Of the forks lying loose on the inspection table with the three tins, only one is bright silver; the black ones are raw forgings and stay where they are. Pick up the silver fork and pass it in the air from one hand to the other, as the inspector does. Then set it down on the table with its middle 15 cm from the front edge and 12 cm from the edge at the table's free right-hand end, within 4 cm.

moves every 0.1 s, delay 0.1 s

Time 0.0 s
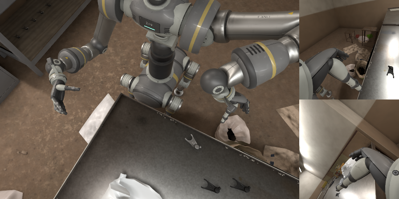C569 R427666313588483455454502411080t513490603i518589604m503590605r489590602l476588586e431714413 L577657295514587453408494460081t513510603i518411604m503410605r489410602l476412586e615596338

hold
Lm500501500
Li498500500m500516499r500509501l500502501
Li497500500m500537488r500536496l502520506
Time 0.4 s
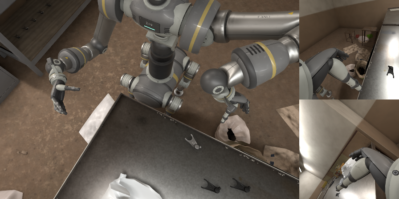C569 R427666313588483455454502411080t513490603i518589604m503590605r489590602l476588586e431714413 L577657295514587453408494460081t513510603i518411604m503411605r489410602l476412586e615596338

Li496500500m501548468r502554473l505545497
Li497500500m502537463r502545457l506552474
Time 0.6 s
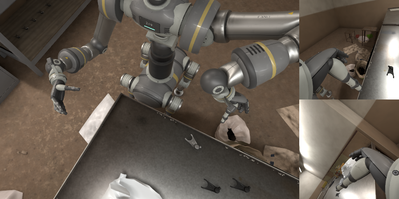C569 R427666313588483455454502411080t513490603i518589604m503590605r489590602l476588586e431714413 L577657295514587453408494460074t513510603i516411604m503437600r489433602l477423590e615596338

Lm502517472r502522461l504534460
Li499500500l502512467
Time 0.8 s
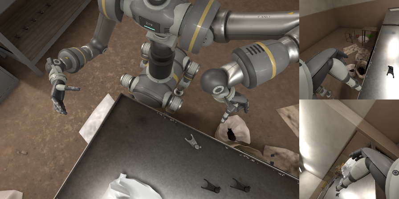C569 R427666313588483455454502411080t513490603i518589604m503590605r489590602l476588586e431714413 L577657295514587453408494460062t513510603i514411604m505462573r491466570l481464575e615596338

Lm500501494l500501486
Lm500500496r500500498l501500498
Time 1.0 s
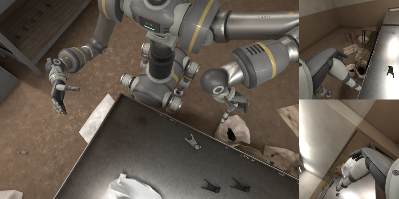C569 R427666313588483455454502411080t513490603i518589604m503590605r489590602l476588586e431714413 L577657295514587453408494460061t513511603i513411604m505463566r491467559l482468553e615596338

Rm500499500 Lr500500498l500500498
Ri498500500m500484499r500491501l500498501 Ll500500499
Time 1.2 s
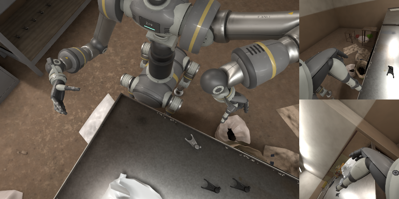C569 R427666313588483455454502411080t513490603i518589604m503590605r489590602l476588586e431714413 L577657295514587453408494460061t513511603i513411604m505463563r491467558l482468552e615596338

Ri496500500m500463488r500464495l502480506 Lr500500498l500500499
Ri496500500m501452468r502446473l505455497 Ll500499499
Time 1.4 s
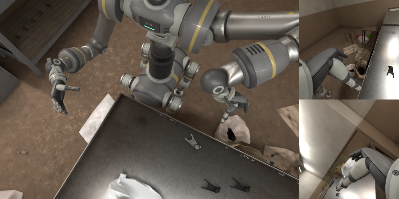C569 R427666313588483455454502411080t513490603i517589604m503581605r489585603l476586587e431714413 L577657295514587453408494460061t513511603i513411604m505463563r491467557l482468551e615596338

Ri497500500m502463463r502455456l506448474
Rm502483472l504466460 Lr500499499
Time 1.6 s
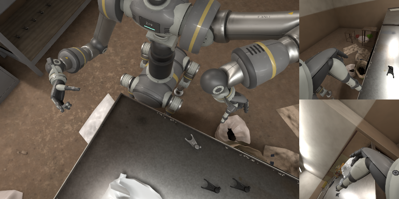C569 R427666313588483455454502411065t513490603i514589604m504546586r490544589l479555590e431714413 L577657295514587453408494460061t513511603i513411604m505463563r491467556l482467550e615596338

Rr501496480l502488467
Rm500499494l500499487
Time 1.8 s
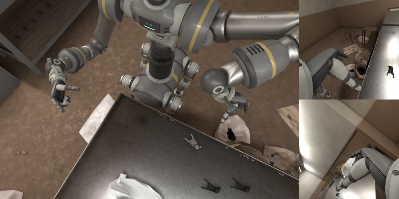C569 R427666313588483455454502411060t513490603i513589604m505537568r491533561l482532559e431714413 L577657295514587453408494460061t513511603i513411604m505463563r491466556l482467550e615596338

Rm500500496r500501495l500501495
Rt500503501i500497501 L498503497500503501500t500496501i500503501e499498501
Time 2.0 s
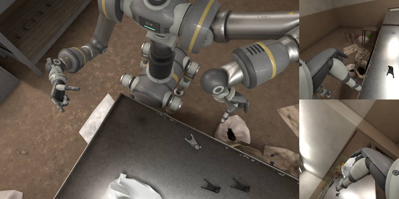C569 R427666313588483455454502411060t513489603i513589604m505536565r492533559l482532552e431714413 L577657295514587453408494460061t513511603i513411604m505463563r491466556l482467550e615596338

Rt500507501i500493501 L496509492501509502500t500493501i500507501
Rt500510501i500490501 L494513488501514503500t500490501i500510501e505507499
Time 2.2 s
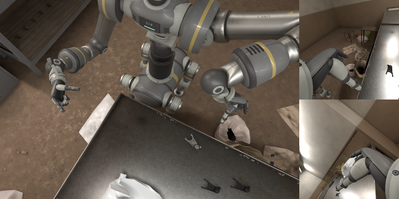C569 R427666313588483455454502411059t513491604i513587604m505537563r492534556l482533550e431714413 L576658294512588453407493464058t513509604i513413604m505463563r491466556l482467550e615595338

Rt500511500i500490500 L493516486501517505500t500489500i500511500
Rt500511500i500490500 L492516485501518505500t500489500i500510500
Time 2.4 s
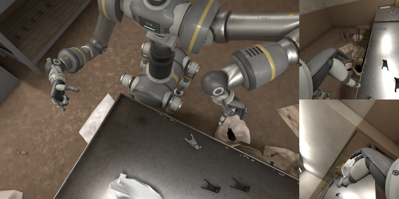C569 R427666313588483455454502411048t513498605i513580605m505537563r492534555l482533550e431714413 L574661291504588453404490475048t513502605i513420605m505463563r491466556l482467550e616597338

Rt500511500i500494500 L492516485501518504500t500489500i500506500
Rt500506500i500494500 L492515485500518503500t500494500i500506500
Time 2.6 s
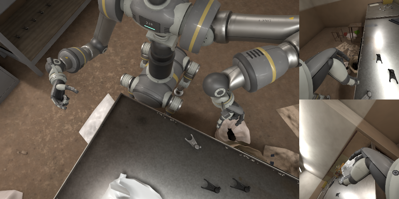C569 R427666313588483455454502411039t513504604i513574605m505537563r492534555l482533550e431713413 L572665288494589454402487488039t513496604i513426605m505463563r491466556l482467550e618600338

Rt500505500i500494500 L492514485500518503500i500502500
Rt500505500i500493500m500500499 L493513486500518503500t500490499i500512499m500500498r500500499l500500499
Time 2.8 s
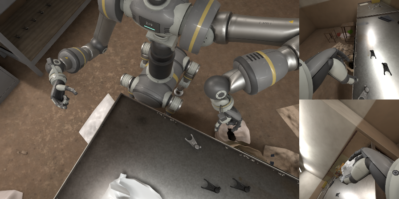C569 R427666313588483455454502411033t513509604i513571605m505537563r492534555l482533550e431714413 L570668285486589456401485502033t513491604i513429605m505463563r491466556l482467550e620604338

Rt501517498i501482498m500500497r500500498l500500498 L494514486499518503500t499500500i500502500m500500499r500501500l501500500
Rt500501500i499500500m500499500r500500501l500499500 L494513486499518503500t500497500i500504500r500501500
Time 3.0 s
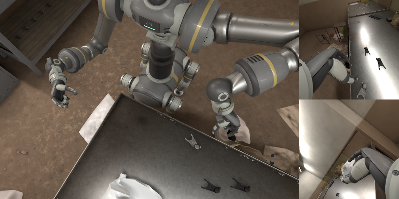C569 R427666313588483455454502411028t513511604i513567605m505537562r492534555l482533550e431714413 L569671282478588458403483515026t513487604i513434605m505463562r491466555l482467550e621606338

Rm500500501r500500501 L495511487499519502500t500503500i500497500m500500501r500500501l500500501
Rr500500501l500500501 L495511488498519502500t500501500
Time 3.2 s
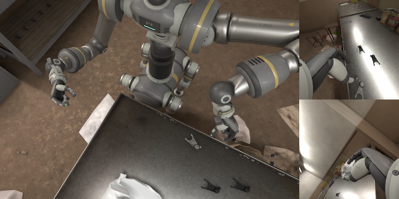C569 R427666313588483455454502411019t513517604i513562605m505536561r492534555l482533549e431714413 L567674279470587461406481529027t512488604i513434605m505463562r492467556l482467550e622607339

Ri500503500 L495511488498518502500r500499500
L496510488498518501500
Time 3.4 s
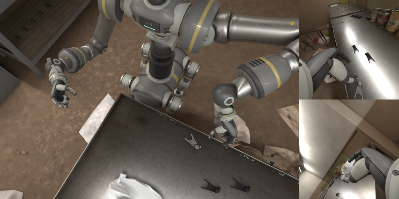C569 R427666313588483455454502411027t513512604i512567605m505537563r492534556l482533550e431713413 L566676276464586465412480542028t513489604i513433605m505463562r492466556l482467550e623607341

Rl501500500 L496510489498518500500
L496510490497518500500
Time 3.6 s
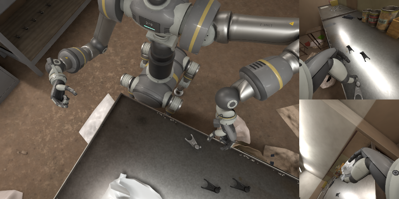C569 R427666313588483455454502411028t513511604i513567605m505537563r492534556l482533550e431714413 L565678274459586469418481555029t512489604i513432605m505463562r492466556l482467550e624608342

L497509491497518501500
L497509491498518501500
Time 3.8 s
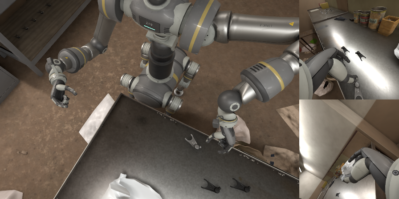C569 R427666313588483455454502411028t513511604i513567605m505537563r492534556l482533550e431713413 L563681272455585473427482566029t512489604i513432605m505463562r492466556l482467550e624608342

L497509491497518500500
L497509492497518500500
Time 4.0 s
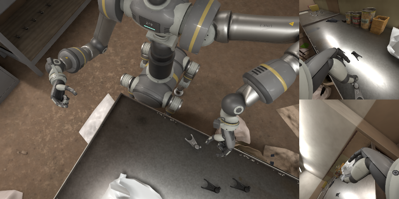C569 R427666313588483455454502411028t513511604i513567605m505537563r492534556l482533550e431713413 L563682270451584478437483576029t512489604i513432605m505463562r492466556l482467550e624607343

L498509493497518500500
L498508494497518499500
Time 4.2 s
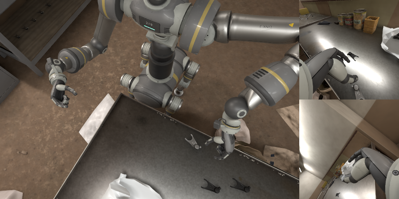C569 R427666313588483455454502411028t513511604i513567605m505537563r492534556l482533550e431714413 L562684269448584484448484584029t512489604i513432605m505463562r492466556l482467550e624608343

L498508494497518499500
R507501497502501503500 L498508494497518500500
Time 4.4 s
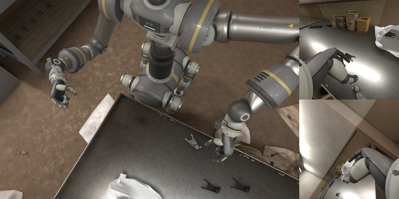C569 R427666313588483455454502411028t513511604i513567605m505537563r492534556l482533550e431714413 L561686267447584489460487591029t512489604i513432605m505463562r492466556l482467550e624608343

R518503494505502508500 L498507495497518500500
R528504491507502512500 L499505496496518499500
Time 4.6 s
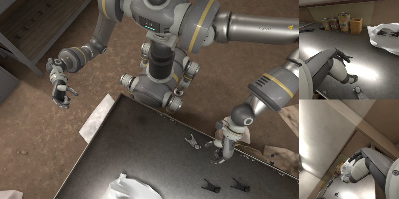C569 R429666312588488453453502412028t513511604i513567605m505537563r492534556l482533550e431713413 L561688266446584494473489596029t512489604i513432605m505463562r492466556l482467550e623608341

R533504488508502514500 L499504497496518499500
R536505487509503515500e497498488 L499504497497518499500
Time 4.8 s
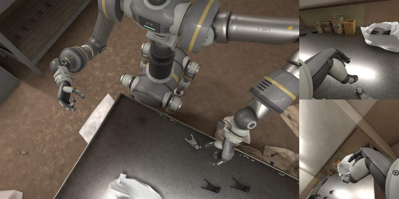C569 R436668310588499452452503412028t513511604i513567605m505537563r492534556l482533550e430713414 L561689266446584499487492599029t512489604i513432605m505463562r492466556l482467550e622606340

R537506487509503516500e502500483 L499504497497518499500
R537506487509503516500e504499479 L499504498497518500500
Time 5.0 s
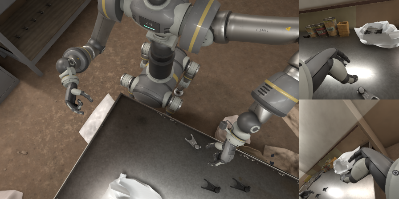C569 R444669307586512450449503414028t513511604i513567605m505537563r492534556l482533550e429712412 L561690265448585505500495600029t512489604i513432605m505463562r492466556l482467550e618602337

R536505487509503516500e505498475 L500505500497518500500
R536505487509503516500e507497471 L501507501496518500500
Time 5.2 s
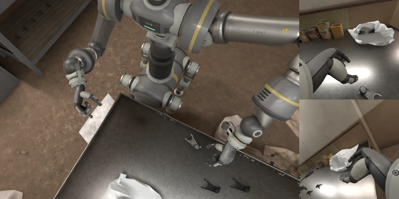C569 R452671304582526450447503415028t513511604i513567605m505537563r492534556l482533550e430712407 L561691265449585510514497599029t512489604i513432605m505463562r492466556l482467550e614599333

R536505486509504516500e509496468 L501508500496518500500e495506488
R537505486509504516500 L501509500497518500500e495507488
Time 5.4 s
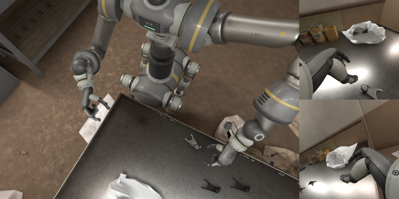C569 R459673301577539450445502416028t513511604i513567605m505537563r492534556l482533550e431711401 L561693266451586514528500596029t512489604i513432605m505463562r492466556l482467550e611598330

R537505487509503515500e502488464 L501508501497518500500e493506487
R537505487509503515500e492480462 L501508502497518500500e489504485
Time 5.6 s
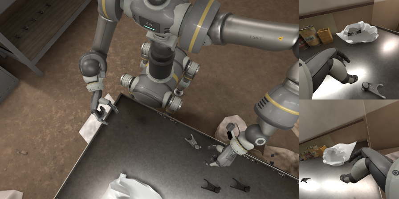C569 R468674298571551451443501418028t513511604i513567605m505537563r492534556l482533550e434710393 L561695266453586519541502591029t512489604i513432605m505463562r492466556l482467550e610600327

R536506487509503516500e491473459 L501508502497518500500e487504483
R537506486510503516500e488464454 L502509503497518500500e487505483
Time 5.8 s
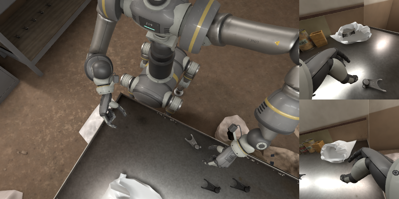C569 R475676295563562453440500420028t513511604i513567605m505537563r492534556l482533550e432706385 L561696267456587523553504584029t512489604i513432605m505463562r492466556l482467550e608601324

R538506486510503515500e487454450 L502508503497518501500e487506484
R534506488508503514500e496457454 L502507503497517501500e488506485
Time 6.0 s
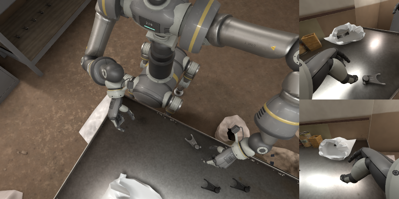C569 R483677292553573457439498421028t513511604i513567605m505537563r492534556l482533550e430699375 L562698267459587527564506576029t512489604i513432605m505463562r492466556l482467550e605602320

R529505490507502513500e507466462 L502507503497514501500e488505486
R520503493505501508500e510478475 L501504502498509500500
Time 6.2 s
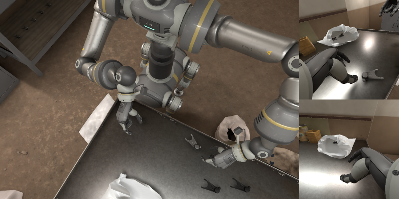C569 R490679289544580460437496423028t513511604i513567605m505537563r492534556l482533550e428689365 L562700268462588530573508567029t512489604i513432605m505463562r492466556l482467550e602604317

R509501497502500503500
L500500500500501500500
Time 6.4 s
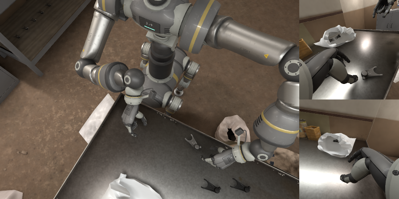C569 R494680288540584462436495423028t513511604i513567605m505537563r492534556l482533550e431684359 L563701268464588531577509563029t512489604i513432605m505463562r492466556l482467550e600604315

hold
Lt500499500
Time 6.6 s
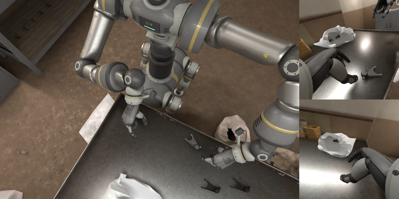C569 R494679288540583462437495423028t513511604i513567605m505537563r492534556l482533550e431683358 L563701268464588531577509563029t512489604i513432605m505463562r492466556l482467550e600604314

L496505505t500496500i499504500
L491513513500499500500i500504500l501500499
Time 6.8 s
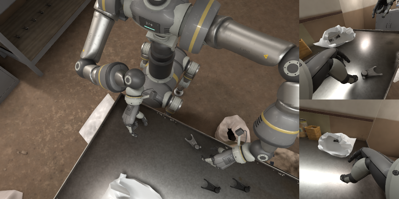C569 R494679288540584462437495423028t513511604i513567605m505537563r492534556l482533550e431683358 L563701268464588531577509563028t512489604i513432605m505463562r492466556l482467550e600605314

L488519517t500492500i500508500m500500498r500500498l501500498
L487523518t500498500i500501500m499500500r500501500l501500500
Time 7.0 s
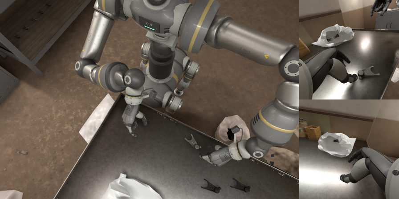C569 R494679288540583462437495423028t513511604i513567605m505537563r492534556l482533550e431683358 L560704272464588531577509563024t513486604i513436605m505463562r492466556l482467550e601606315

L489523515t500497500i500502500m499500500
L493521509t500501500i500499500m500500501r500500501
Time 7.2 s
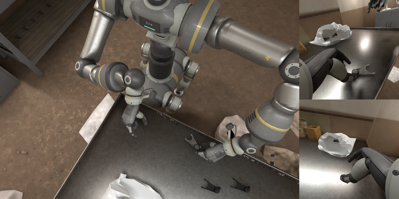C569 R494679288540583462437495423028t513511604i513567605m505537563r492534556l482533550e431684358 L557710276464588531577509563020t513483604i513438605m505463562r492466555l483467549e603608315

L496517504t500497500i500503500
L498514503500499500500t500496500i500504500
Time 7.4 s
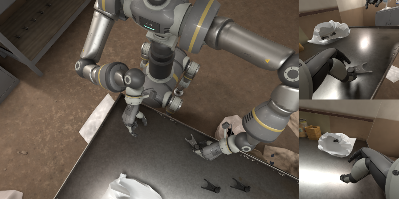C569 R494679288540583462437495423028t513511604i513567605m505537563r492534556l482533550e431684358 L556714277464588531577509563020t513483604i513438605m505463562r492467556l483467550e605612314

L499508501
L500503501t500496500i500504500
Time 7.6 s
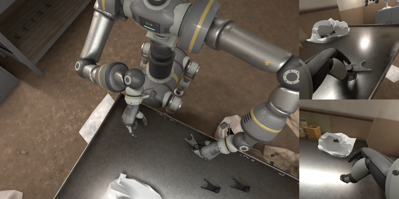C569 R494679288540583462437495423028t513511604i513567605m505537563r492534556l482533550e431684358 L556717278463588531576509564016t513480604i513440605m505463562r492466556l483467550e605615314

Lt500496500i500503500
L500500500t500496500i500503500
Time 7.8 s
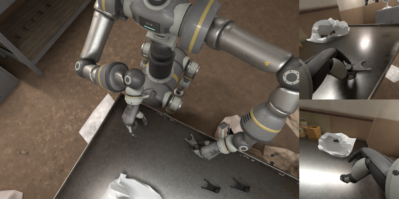C569 R494679288540583462437495423028t513511604i513567605m505537563r492534556l482533550e431683358 L556717278463588531576509564013t513478604i513442605m505463562r492466556l483467550e606615314

Lt500496500i500503500
Lt500499500i500501500
Lt500494498i500506498m500500499r500500498l500500499
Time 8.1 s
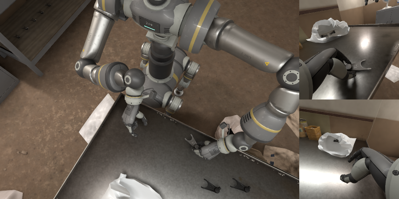C569 R494679288540583462437495423028t513511604i513567605m505537563r492534556l482533550e431684358 L556717278463588531576509564011t513477605i513443605m505463562r492466556l483467550e606615314

Lt500490497i501511497m500500497l500500498
Lt501489497r500500497
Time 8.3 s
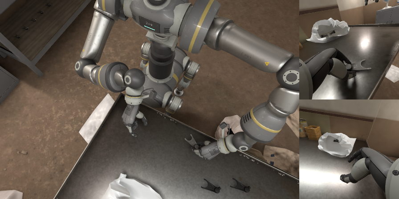C569 R494679288540583462437495423028t513511604i513567605m505537563r492534556l482533550e431684358 L556717278463588531576509564011t513477605i513443605m505463562r492466556l483467550e606615314

Lt501488497i502511498m500500497l500500498
Li502511497m500500497r500500498l500500498
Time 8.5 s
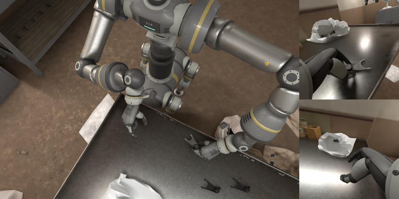C569 R494679288540583462437495423028t513511604i513567605m505537563r492534556l482533550e431684358 L556717278463588531576509564010t512476604i513444605m505463560r492466554l482467549e606615314

L500496500t501488497i502512497r500500498
L500489500t501487496m500500497r500500498l501500498
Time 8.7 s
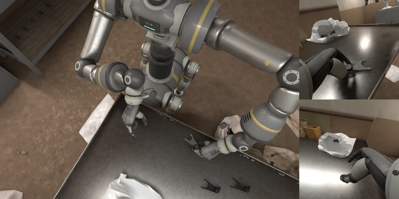C569 R494679288540583462437495423028t513511604i513567605m505537563r492534556l482533550e431684358 L556717278463588531576509564009t513476604i513444605m505463558r492466553l482467547e606615314

L498481500r500500498
L495474500m500500498r500500498l500500498
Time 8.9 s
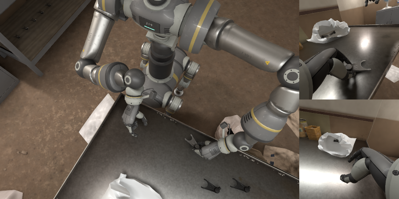C569 R494679288540583462437495423028t513511604i513567605m505537563r492534556l482533550e431684358 L556715278463588531576509564009t512476604i513445605m505463557r492466551l482467547e605614314

L485472499501498500500t502487496m500500498r500500498
L472473498501494501500
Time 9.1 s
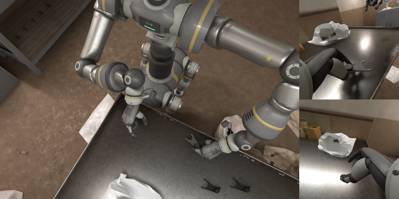C569 R494679288540583462437495423028t513511604i513567605m505537563r492534556l482533550e431684358 L555709278463588531576509564009t512475604i513444605m505463555r492467550l483467545e604609316

L462478498501492501500m500499498r500499498l500499498
L458482498502491501500
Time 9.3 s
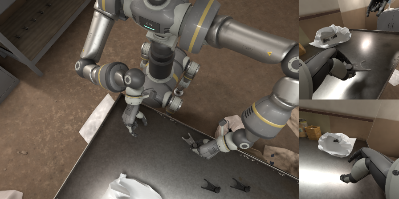C569 R494679288540583462437495423028t513511604i513567605m505537563r492534556l482533550e431684358 L549703277462587530573509567009t512475604i513444605m505463554r492467549l482467545e603604317

L455485498502491502500
L454486498501491502500
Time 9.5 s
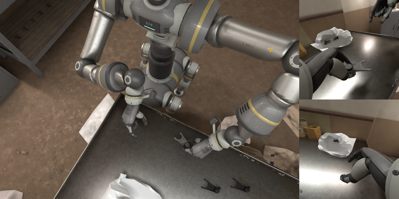C569 R494679288540583462437495423028t513511604i513567605m505537563r492534556l482533550e431684358 L540699277459587528569509572009t513475604i513444605m505462553r492466548l482466543e602602317

L455486498501491502500r499499499l500499500
L455486498501491502500
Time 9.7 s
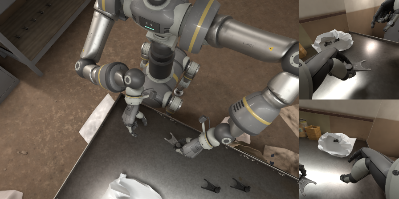C569 R494679288540583462437495423028t513511604i513567605m505537563r492534556l482533550e431684358 L529696276456586526563509577010t513475604i513444605m505462553r492466548l482466543e602604316

L459487498501492501500
L466489498501493501500
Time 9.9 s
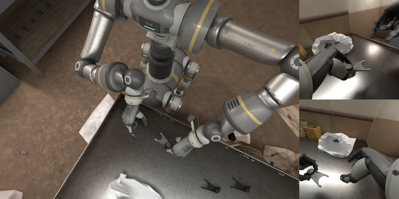C569 R494679288540583462437495423028t513511604i513567605m505537563r492534556l482533550e431683358 L519693276453585524558509581010t513475604i513444605m505462553r491465547l482465543e604609315

L478492498501495501500
L492496499
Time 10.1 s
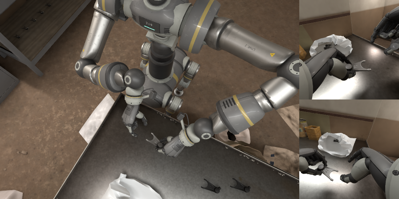C569 R494679288540583462437495423028t513511604i513567605m505537563r492534556l482533550e431683358 L511691276452585522554508584010t513475604i513444605m505462553r491465547l482465543e605615314

L498498500
hold
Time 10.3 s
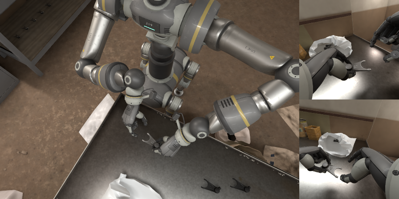C569 R494679288540583462437495423028t513511604i513567605m505537563r492534556l482533550e431684358 L509690275451584522552508585010t513475604i513444605m505462553r491465547l482465543e605617313

hold
R506505494t500502500i500498500e501494496
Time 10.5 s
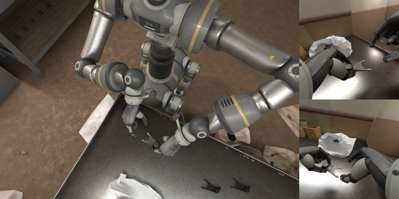C569 R494679288540583462437495423028t513511604i513567605m505537563r492534556l482533550e431683358 L509690275451584522552508585010t513475604i513444605m505462553r491465547l482465543e605617313

R517513485500499500500t500507500i500494500m500500498r500500499l500500499e503486489
R522518481t500502500i500499500m500500499r500500499l500500501e504482486
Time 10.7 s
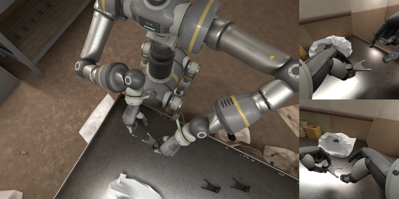C569 R494680287540584462437495423028t513511604i513567605m505537563r492534556l482533550e431683358 L509690275451584522552508585010t513475604i513444605m505462553r491465547l482465543e605617313

R521519482500499499500t500504500i500497500l500500501e504482486
R515517486t501508499i501492499m500500499r500500498l500500499e503484488
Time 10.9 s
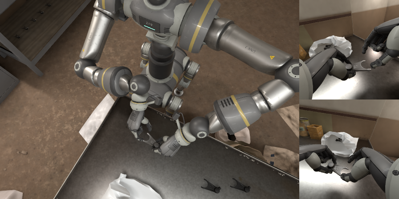C569 R500684283540584463438495422022t513515605i513564605m505537561r492534555l482533549e432679354 L509690275451584522552508585010t513475604i513444605m505462553r491465547l482465543e605617313

R510514491t500503500i500496500m500500501r500500501l501500500e501486492
R505509496t500504500i500496500r500500501l501500500e500490496 L500499500
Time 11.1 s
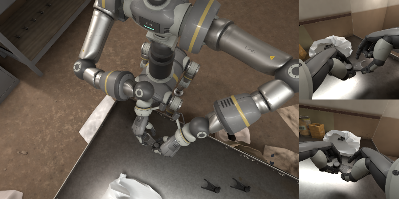C569 R503688280541583463438496422020t513517604i513562605m505537561r492534555l482533550e433675352 L509690275451584522552508585010t513475604i513444605m505462553r491465547l482465543e605617313

R501503499t499503500i499497500l500500501
Ri500499500
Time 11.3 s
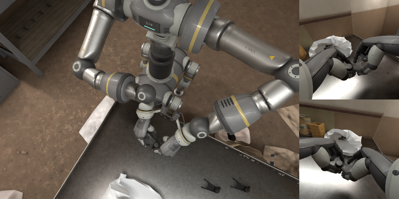C569 R504690278541583463438496422016t513519604i513560605m505537562r492534555l483533550e433673351 L509690275451584522552508585010t513475604i513444605m505462553r491465547l482465543e605617313

Rt500499500i500501500
R500500500t501504499i501496499r500500499l500500499
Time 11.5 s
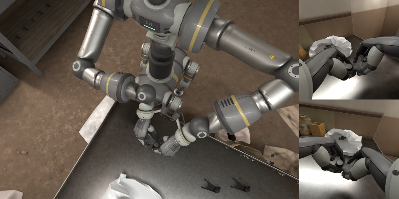C569 R504690278541583463438496422015t513520604i513559605m505537562r492534555l482533550e432672351 L509690275451584522552508585009t513475604i513444605m505462553r491465547l482465543e605617313

Rt501508498i501491498m500500497r500500498l500500498
Rt500510498i501490498l501500498
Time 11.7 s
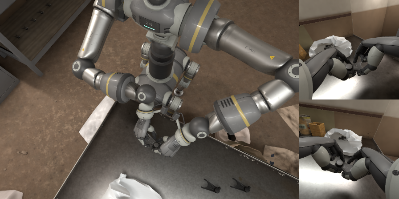C569 R504690278541583463438496422015t513520604i513559605m505537562r492534555l482533550e432672351 L509690275451584522552508585009t513475604i513444605m505462553r491465547l482465543e605617313

Rr500500497l501500498
Rt500509498i501491498m500500497l501501498
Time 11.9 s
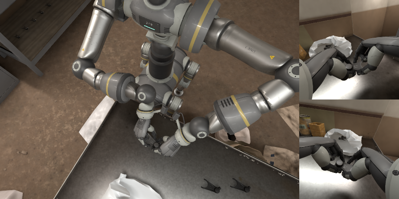C569 R504690278541583463438496422013t513521604i513558605m505537560r492534554l482533549e433672351 L509690275451584522552508585009t513475604i513444605m505462553r491465547l482465543e605617313

Rr500500498
Rr500500498
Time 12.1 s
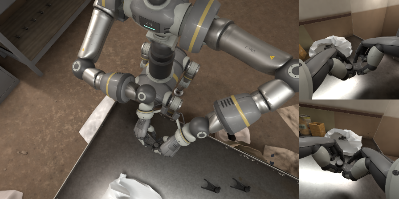C569 R504690278541583463438496422013t513522604i513558605m505537558r492534552l483533547e433672351 L509690275451584522552508585009t513475604i513444605m505462553r491465547l482465543e605617313

Rt500504499i500496499r500500499
Rt500499500i500501500m500500502r500500501l500499501
hold
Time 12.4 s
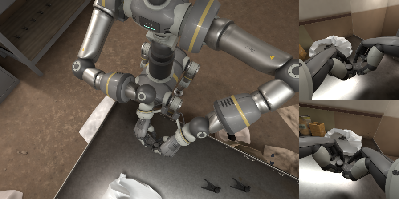C569 R504690278541583463438496422014t513521604i513558605m505537557r492534551l483534547e433672351 L509690275451584522552508585009t513475604i513444605m505462553r491465547l482465543e605617313

Rt500499500
Rt500499500i500501500 Lt502488497i501513496r500499500
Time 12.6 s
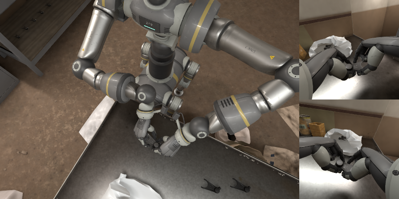C569 R504690278541583463438496422015t513520604i513560605m505537559r492534552l482533548e433672351 L509690275451584522552508585009t513475604i513444605m505462553r491465547l482465543e605617313

Rt500498500i500501500
Rt500494500i500506500
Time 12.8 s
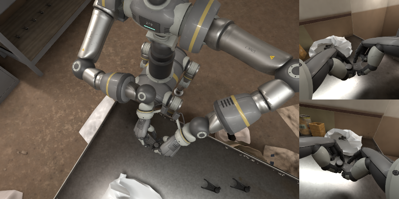C569 R504690278541583463438496422016t513520604i513560605m505537559r492534552l482533548e433672351 L509690275451584522552508585010t513475604i512444605m505462553r491465547l482465543e605617313

Rt500493500i500507500m500500502r500500502l500500501
Ri500505500
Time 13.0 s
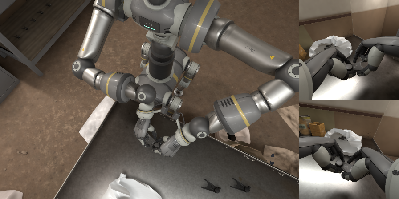C569 R504690278541583463438496422020t513517604i513563605m505537559r492534552l482533548e433672351 L509690275451584522552508585010t513475604i512445605m505462553r491464547l482465543e605617313

Rm500500502l500500502
Rt500498500r500500501
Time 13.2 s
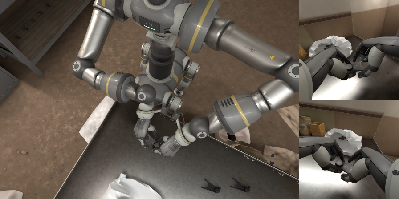C569 R504690278541583463438496422026t513513604i513566605m505537561r492534554l482533549e433672351 L509690275451584522552508585010t513475604i512445605m505462553r491464547l482465543e605617313

Rm500500501r500500501
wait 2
R500500500500498500500t500501500
R500501499500497500500t500506500i500495500e494493499
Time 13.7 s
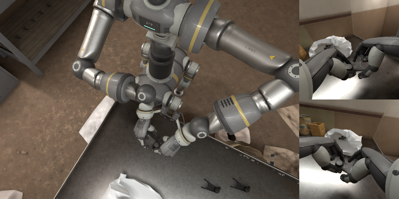C569 R504690278541583463438496422027t513512604i513566605m505537562r492534555l482533550e433672351 L509690275451584522552508585010t513475604i512445605m505462553r491464547l482465543e605617313

R499501499500497500500t500502500i500499500e492490498
R499501499500497500500t500504500i500496500e493491499
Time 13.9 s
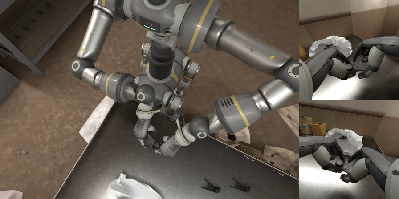C569 R504691278542583464440496420025t513513604i513566605m505537562r492534555l482533550e431671351 L509690275451584522552508585010t513475604i512445605m505462553r491464547l482465543e605617313

Rt500504500i500496500e496495500
hold
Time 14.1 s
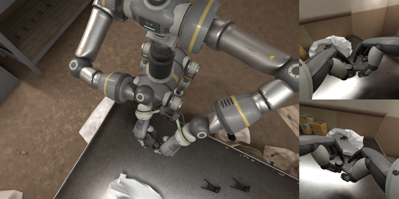C569 R504691278543583465442496419022t513515604i513564605m505537562r492534555l482533550e430669350 L509690275451584522552508585010t513475604i512445605m505462553r491464547l482465543e605617313

R500500501t500504500i500496500
Rt500504500i500496500
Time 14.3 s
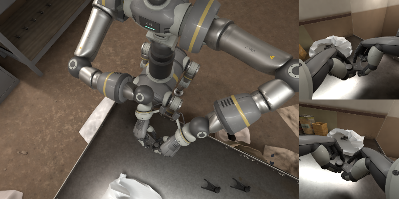C569 R504691278543583465442496419018t513518604i513561605m505537562r492534555l482533550e430669350 L509690275451584522552508585010t513475604i512445605m505462553r491464547l482465543e605617313

Ri500496500
Rt500501500i500501500
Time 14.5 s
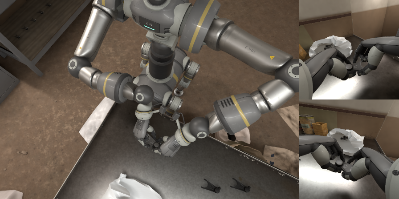C569 R504691278543583465442496419015t513520604i513559605m505537562r492534555l482533550e430669350 L509690275451584522552508585010t513475604i512445605m505462553r491464547l482465543e605617313

Rt500503499i500496499
Rt500508498i501492498m500500497r500500498l500500498
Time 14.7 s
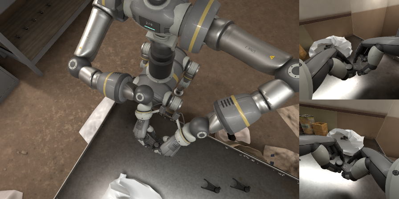C569 R504691278543583465442496419015t513520605i513559605m505537562r492534555l482533550e430669350 L509690275451584522552508585010t513475604i512445605m505462553r491464547l482465543e605617313

Ri501491498l501500498 Lt500488496i502513496
Rt500508498i501491498r500500497
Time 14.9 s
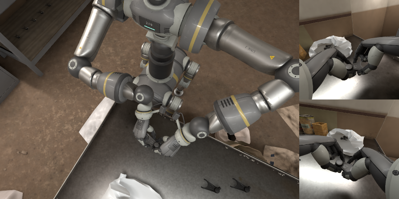C569 R504691278543583465442496419014t513521604i513558605m505537561r492534554l482533549e430669350 L509690275451584522552508585010t513475604i512445605m505462553r491464547l482465543e605617313

Rt501509498i501491498m500500497l501501498 Lt500491497i502510497
Rr500500498 Lt500497499i500503499
Ri501491498m500500497r500500498l500500498 Lt501500500i500499500
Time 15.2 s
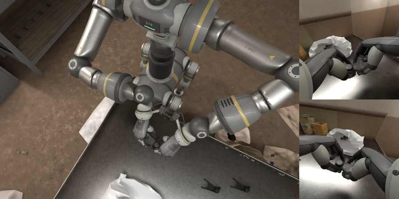C569 R504691278543583465442496419013t513521604i513558605m505537559r492534552l483533548e430669350 L509690275451584522552508585010t513476604i513445605m505462553r491464547l482465543e605617313

Rt500509498m500500497r500500498l500500498 Lt501500500
Rr500500498 Lt500501500i500499500
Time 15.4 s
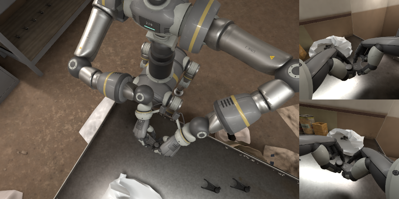C569 R504691278543583465442496419013t513521604i513558605m505537557r492534551l483533546e430669350 L509690275451584522552508585011t513477604i512444605m505462553r491464547l482465543e605617313

L500500500t500501500i500499500
Rt501509498m500501498r500501498l500500498 Lt500503500i500497500
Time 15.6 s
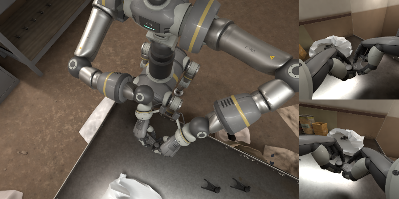C569 R504691278543583465442496419013t513521604i513558605m506537555r492533550l482533545e430669350 L509690275451584522552508585012t513477604i512443605m505462553r491464547l482465543e605617313

Lt500506500i500496500m500501503r500501502l500500501
Lt500505500m500501506r500501503l500502504
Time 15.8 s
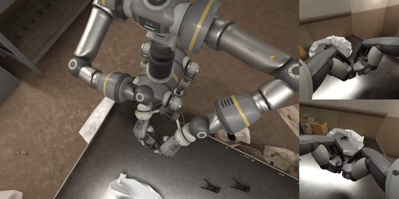C569 R504691278543583465442496419013t512521604i513558605m506537554r492534549l482533545e430669350 L509690275451584522552508585013t513478604i512442605m505462553r491464547l482465543e605617313

Lm500502506r500503504l500501503
Rr499501499l500501500 Lm500500505r500501505l501502504
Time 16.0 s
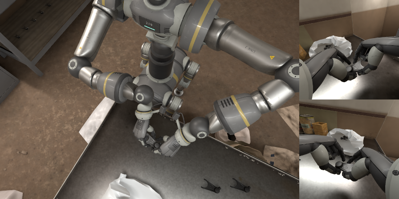C569 R504691278543583465442496419014t512521604i513558605m505538553r492534548l482533543e430669350 L509690275451584522552508585018t513482604i512440605m505463555r491465549l481465544e605617313

Lm500500504l501501503
Lr500499503
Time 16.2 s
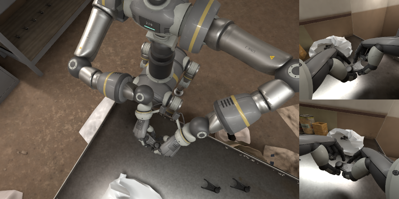C569 R504691278543583465442496419014t512521604i513558605m505538553r492535548l482534543e430669350 L509690275451584522552508585019t513483604i512439605m505464559r491467552l481466547e605617313

Lr500500502
Ll500500501
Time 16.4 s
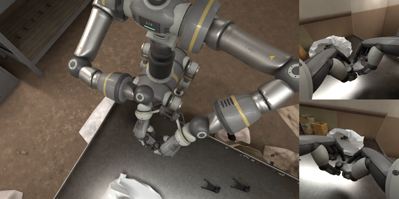C569 R504691278543583465442496419014t512521604i513558605m505538553r491535548l482534543e430669350 L509690275451584522552508585019t513483604i512439605m505464561r491466554l482467549e605617313

L501499500t499502500i500498500m500500501r500500501l500500501
L505491498t499506500i500494500
R499500501 L511482496t500509500i500491500
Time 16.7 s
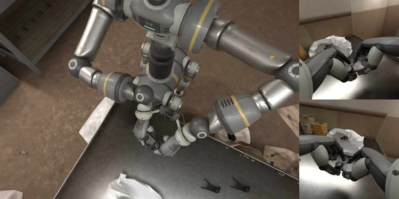C569 R504691278543583465442496419014t512521604i513558605m505538553r491535548l482534543e430669350 L509690275451584522552508585020t513483604i512438605m505464562r491466555l482467549e605616313

R493503505499503499500e493497502 L519475494t500511500i500489500
R486508510499506499500e487493504 L527473491
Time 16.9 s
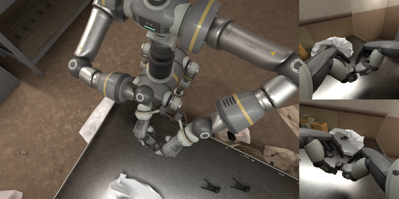C569 R504691278543583465442496419014t512521604i513558605m505538553r491535548l482534543e430669350 L511686274451584522552508585026t512487604i512434605m505464562r491466555l482467550e604609315

R478513516499510499500e482490506 L535474489
R470518522499514499500e479496511 L541477490e482460521
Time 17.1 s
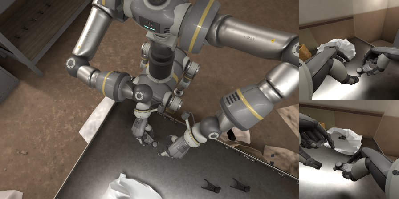C569 R501693280542583463438496421014t512521604i513558605m505538553r491535548l482534543e427668351 L517680272451584522552508585036t513494604i512427605m505464562r491466555l482467550e597595318

R466523525499516499500e479498513 L540482492500500500500e499480519
R465525526499517499500e479491511 L535486493e504490515
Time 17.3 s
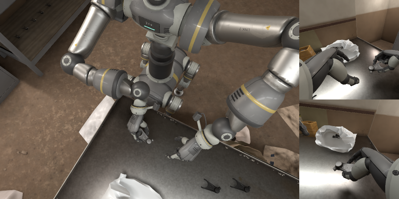C569 R495697285539582458431496428014t512521604i513558605m505538553r491535548l482534543e422666354 L526675270451584522552509585038t513495604i512426605m505464562r491466555l482467550e593586323

R467527523499514499500e482486508 L521492496e502494508
R473530519499510499500e487487506 Le500497502
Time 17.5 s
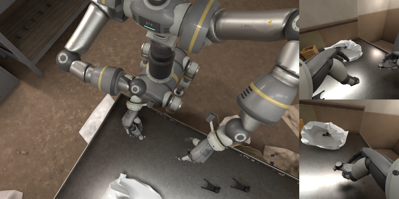C569 R487702290534581452422496438014t512521604i513558605m505538553r491535548l482534543e417665356 L534672268450584521552509585038t513495604i512426605m505464562r491466555l482467550e594583327

R482528513500505500500e493485500
R489524508t503509498r500501499l500501499e499483495 L500501499
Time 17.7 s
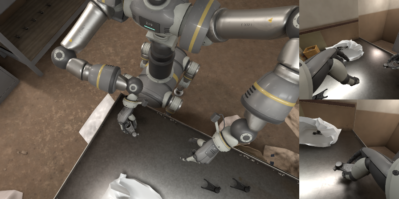C569 R480709295530580449417496444014t512521604i513558605m505538553r491535548l482534543e414662358 L536671268451584522552509585038t513495604i512426605m505464562r491466555l482467550e594583327

R494518504e502485493
R496512503e503489494 L500500500
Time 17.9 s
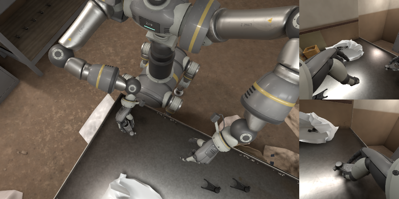C569 R478714297529581449416495445014t513521604i513558605m505538553r491535547l482535543e414658357 L536671268451584522552509585038t513495604i512426605m505464562r491466555l482467550e594583327

R497506502e502493497
hold
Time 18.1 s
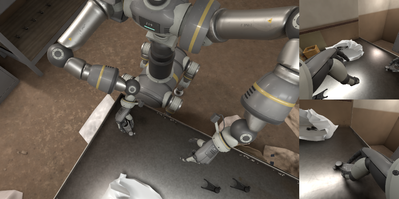C569 R477717297529581449417496445014t514521604i513557605m505538553r491536547l481535542e414656356 L536671268451584522552509585038t513495604i512426605m505464562r491466555l482467550e594583327

hold
Rt500508498i501492498
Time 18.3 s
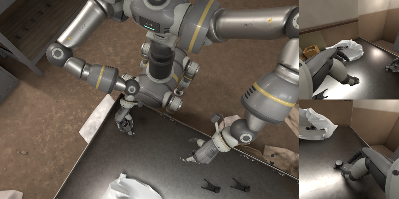C569 R477717297529581449417495445014t514521604i513557605m505538553r491536547l481535542e414655355 L536671268451584522552509585038t513495604i512426605m505464562r491466555l482467550e594583327

Rt500503499i500497499
Rt500499500i500501500
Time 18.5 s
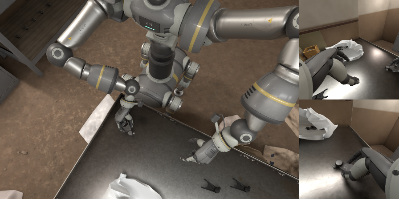C569 R477718297529581449417496445014t514521604i513557605m505538553r491536547l481535542e414655355 L536671268451584522552509585038t513495604i512426605m505464562r491466555l482467550e594583327

hold
Rt500499500i500501500
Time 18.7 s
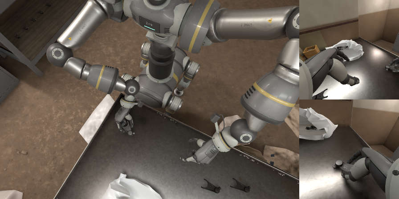C569 R477717297529581449417496445015t514520604i513558605m505538553r491536547l481535542e414655355 L536671268451584522552509585038t513495604i512426605m505464562r491466555l482467550e594583327

Ri500501500
Rt500498500i500502500
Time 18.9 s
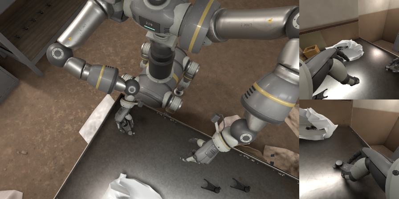C569 R477717297529581449417496445016t514519604i513559605m505538553r491536547l481535542e414655355 L536671268451584522552509585038t513495604i512426605m505464562r491466555l482467550e594583327

Rt500497500i500503500
Rt500497500m500499502r500500501l500500501
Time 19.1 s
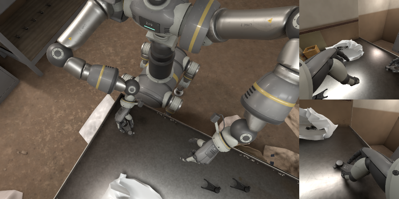C569 R477717297529581449417496445018t514519604i513560605m505538553r491536547l481535542e414655355 L536671268451584522552509585038t513495604i512426605m505464562r491466555l482467550e594583327

Rt499497500i500502500m500499505r500499503l500499503
Rm500499506l501498505
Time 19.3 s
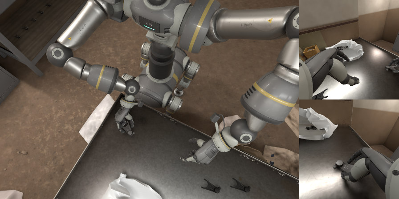C569 R477717297529581449417496445020t514517604i513562605m506537554r491536547l481535543e414655355 L536671268451584522552509585038t513495604i512426605m505464562r491466555l482467550e594583327

R499492501t499495500i500504500m500499506r500498505l500499503
R498481503t499493500i500508500m500500504r500500504l501498503
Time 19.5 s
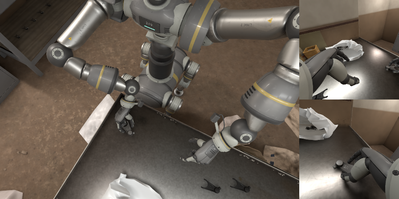C569 R477717298529581449417496445021t513515604i513563605m506537558r491535550l482534546e414655355 L536671268451584522552509585038t513495604i512426605m505464562r491466555l482467550e594583327

R496470509t500490500i500511500m500500503r500500503l501499503
R493463515t500492500r500500503
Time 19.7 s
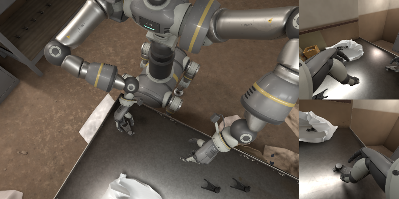C569 R476712298529581449417496445028t513511604i513568605m505536561r491534552l482533547e413653356 L536671268451584522552509585038t513495604i512426605m505464562r491466555l482467550e594583327

R490460521
R488460526l500500501
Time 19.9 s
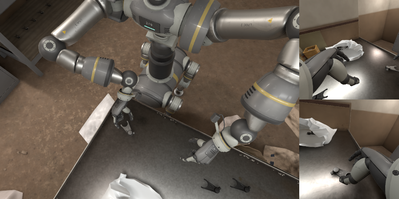C569 R474703302529581449417496445036t513506604i513573605m505536562r492534554l482533549e410648358 L536671268451584522552509585038t513495604i512426605m505464562r491466555l482467550e594583327

R488465526
R490471522r500500501
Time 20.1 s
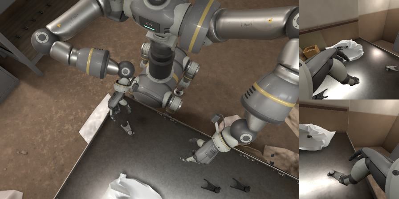C569 R472695308529581449417496445038t513505604i513574605m505536562r492534555l482533550e406643361 L536671268451584522552509585038t513495604i512426605m505464562r491466555l482467550e594583327

R494483513
R498494504
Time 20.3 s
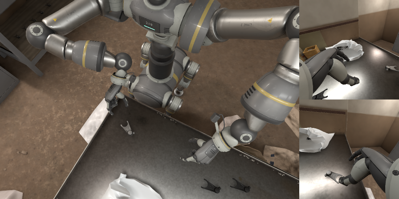C569 R470689313530581449417496445038t513504604i513574605m505536562r492534555l482533550e402639365 L536671268451584522552509585038t513495604i512426605m505464562r491466555l482467550e594583327

hold
hold
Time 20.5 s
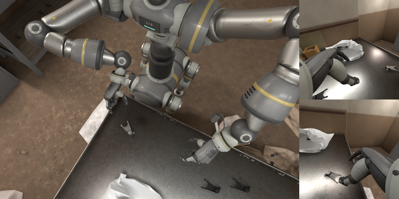C569 R469688313529581449417496445038t513504604i513574605m505536562r492534555l482533550e402638366 L536671268451584522552509585038t513495604i512426605m505464562r491466555l482467550e594583327

hold
hold
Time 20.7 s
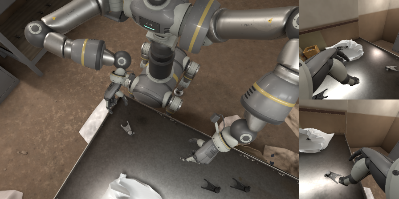C569 R469688313529581449417496445038t513504604i513574605m505536562r492534556l482533550e402638366 L536671268451584522552509585038t513495604i512426605m505464562r491466555l482467550e594583327

hold
hold
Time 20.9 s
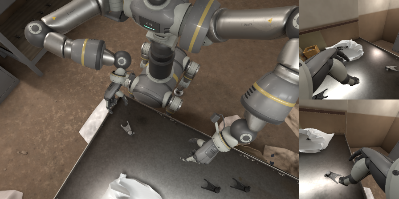C569 R469688313529581449417496445038t513504604i513574605m505536562r492534556l482533550e402638366 L536671268451584522552509585038t513495604i512426605m505464562r491466555l482467550e594583327

hold
hold
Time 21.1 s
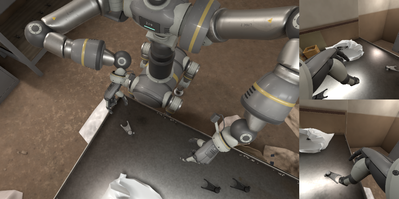C569 R469689313529581449417496445038t513504604i513574605m505536562r492534556l482533550e402638365 L536671268451584522552509585038t513495604i512426605m505464562r491466555l482467550e594583327

hold
hold
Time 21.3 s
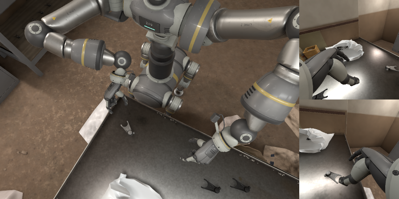C569 R469689313529581449417496445038t513504604i513574605m505536562r492534556l482533550e402638365 L536671268451584522552509585038t513495604i512426605m505464562r491466555l482467550e594583327

done
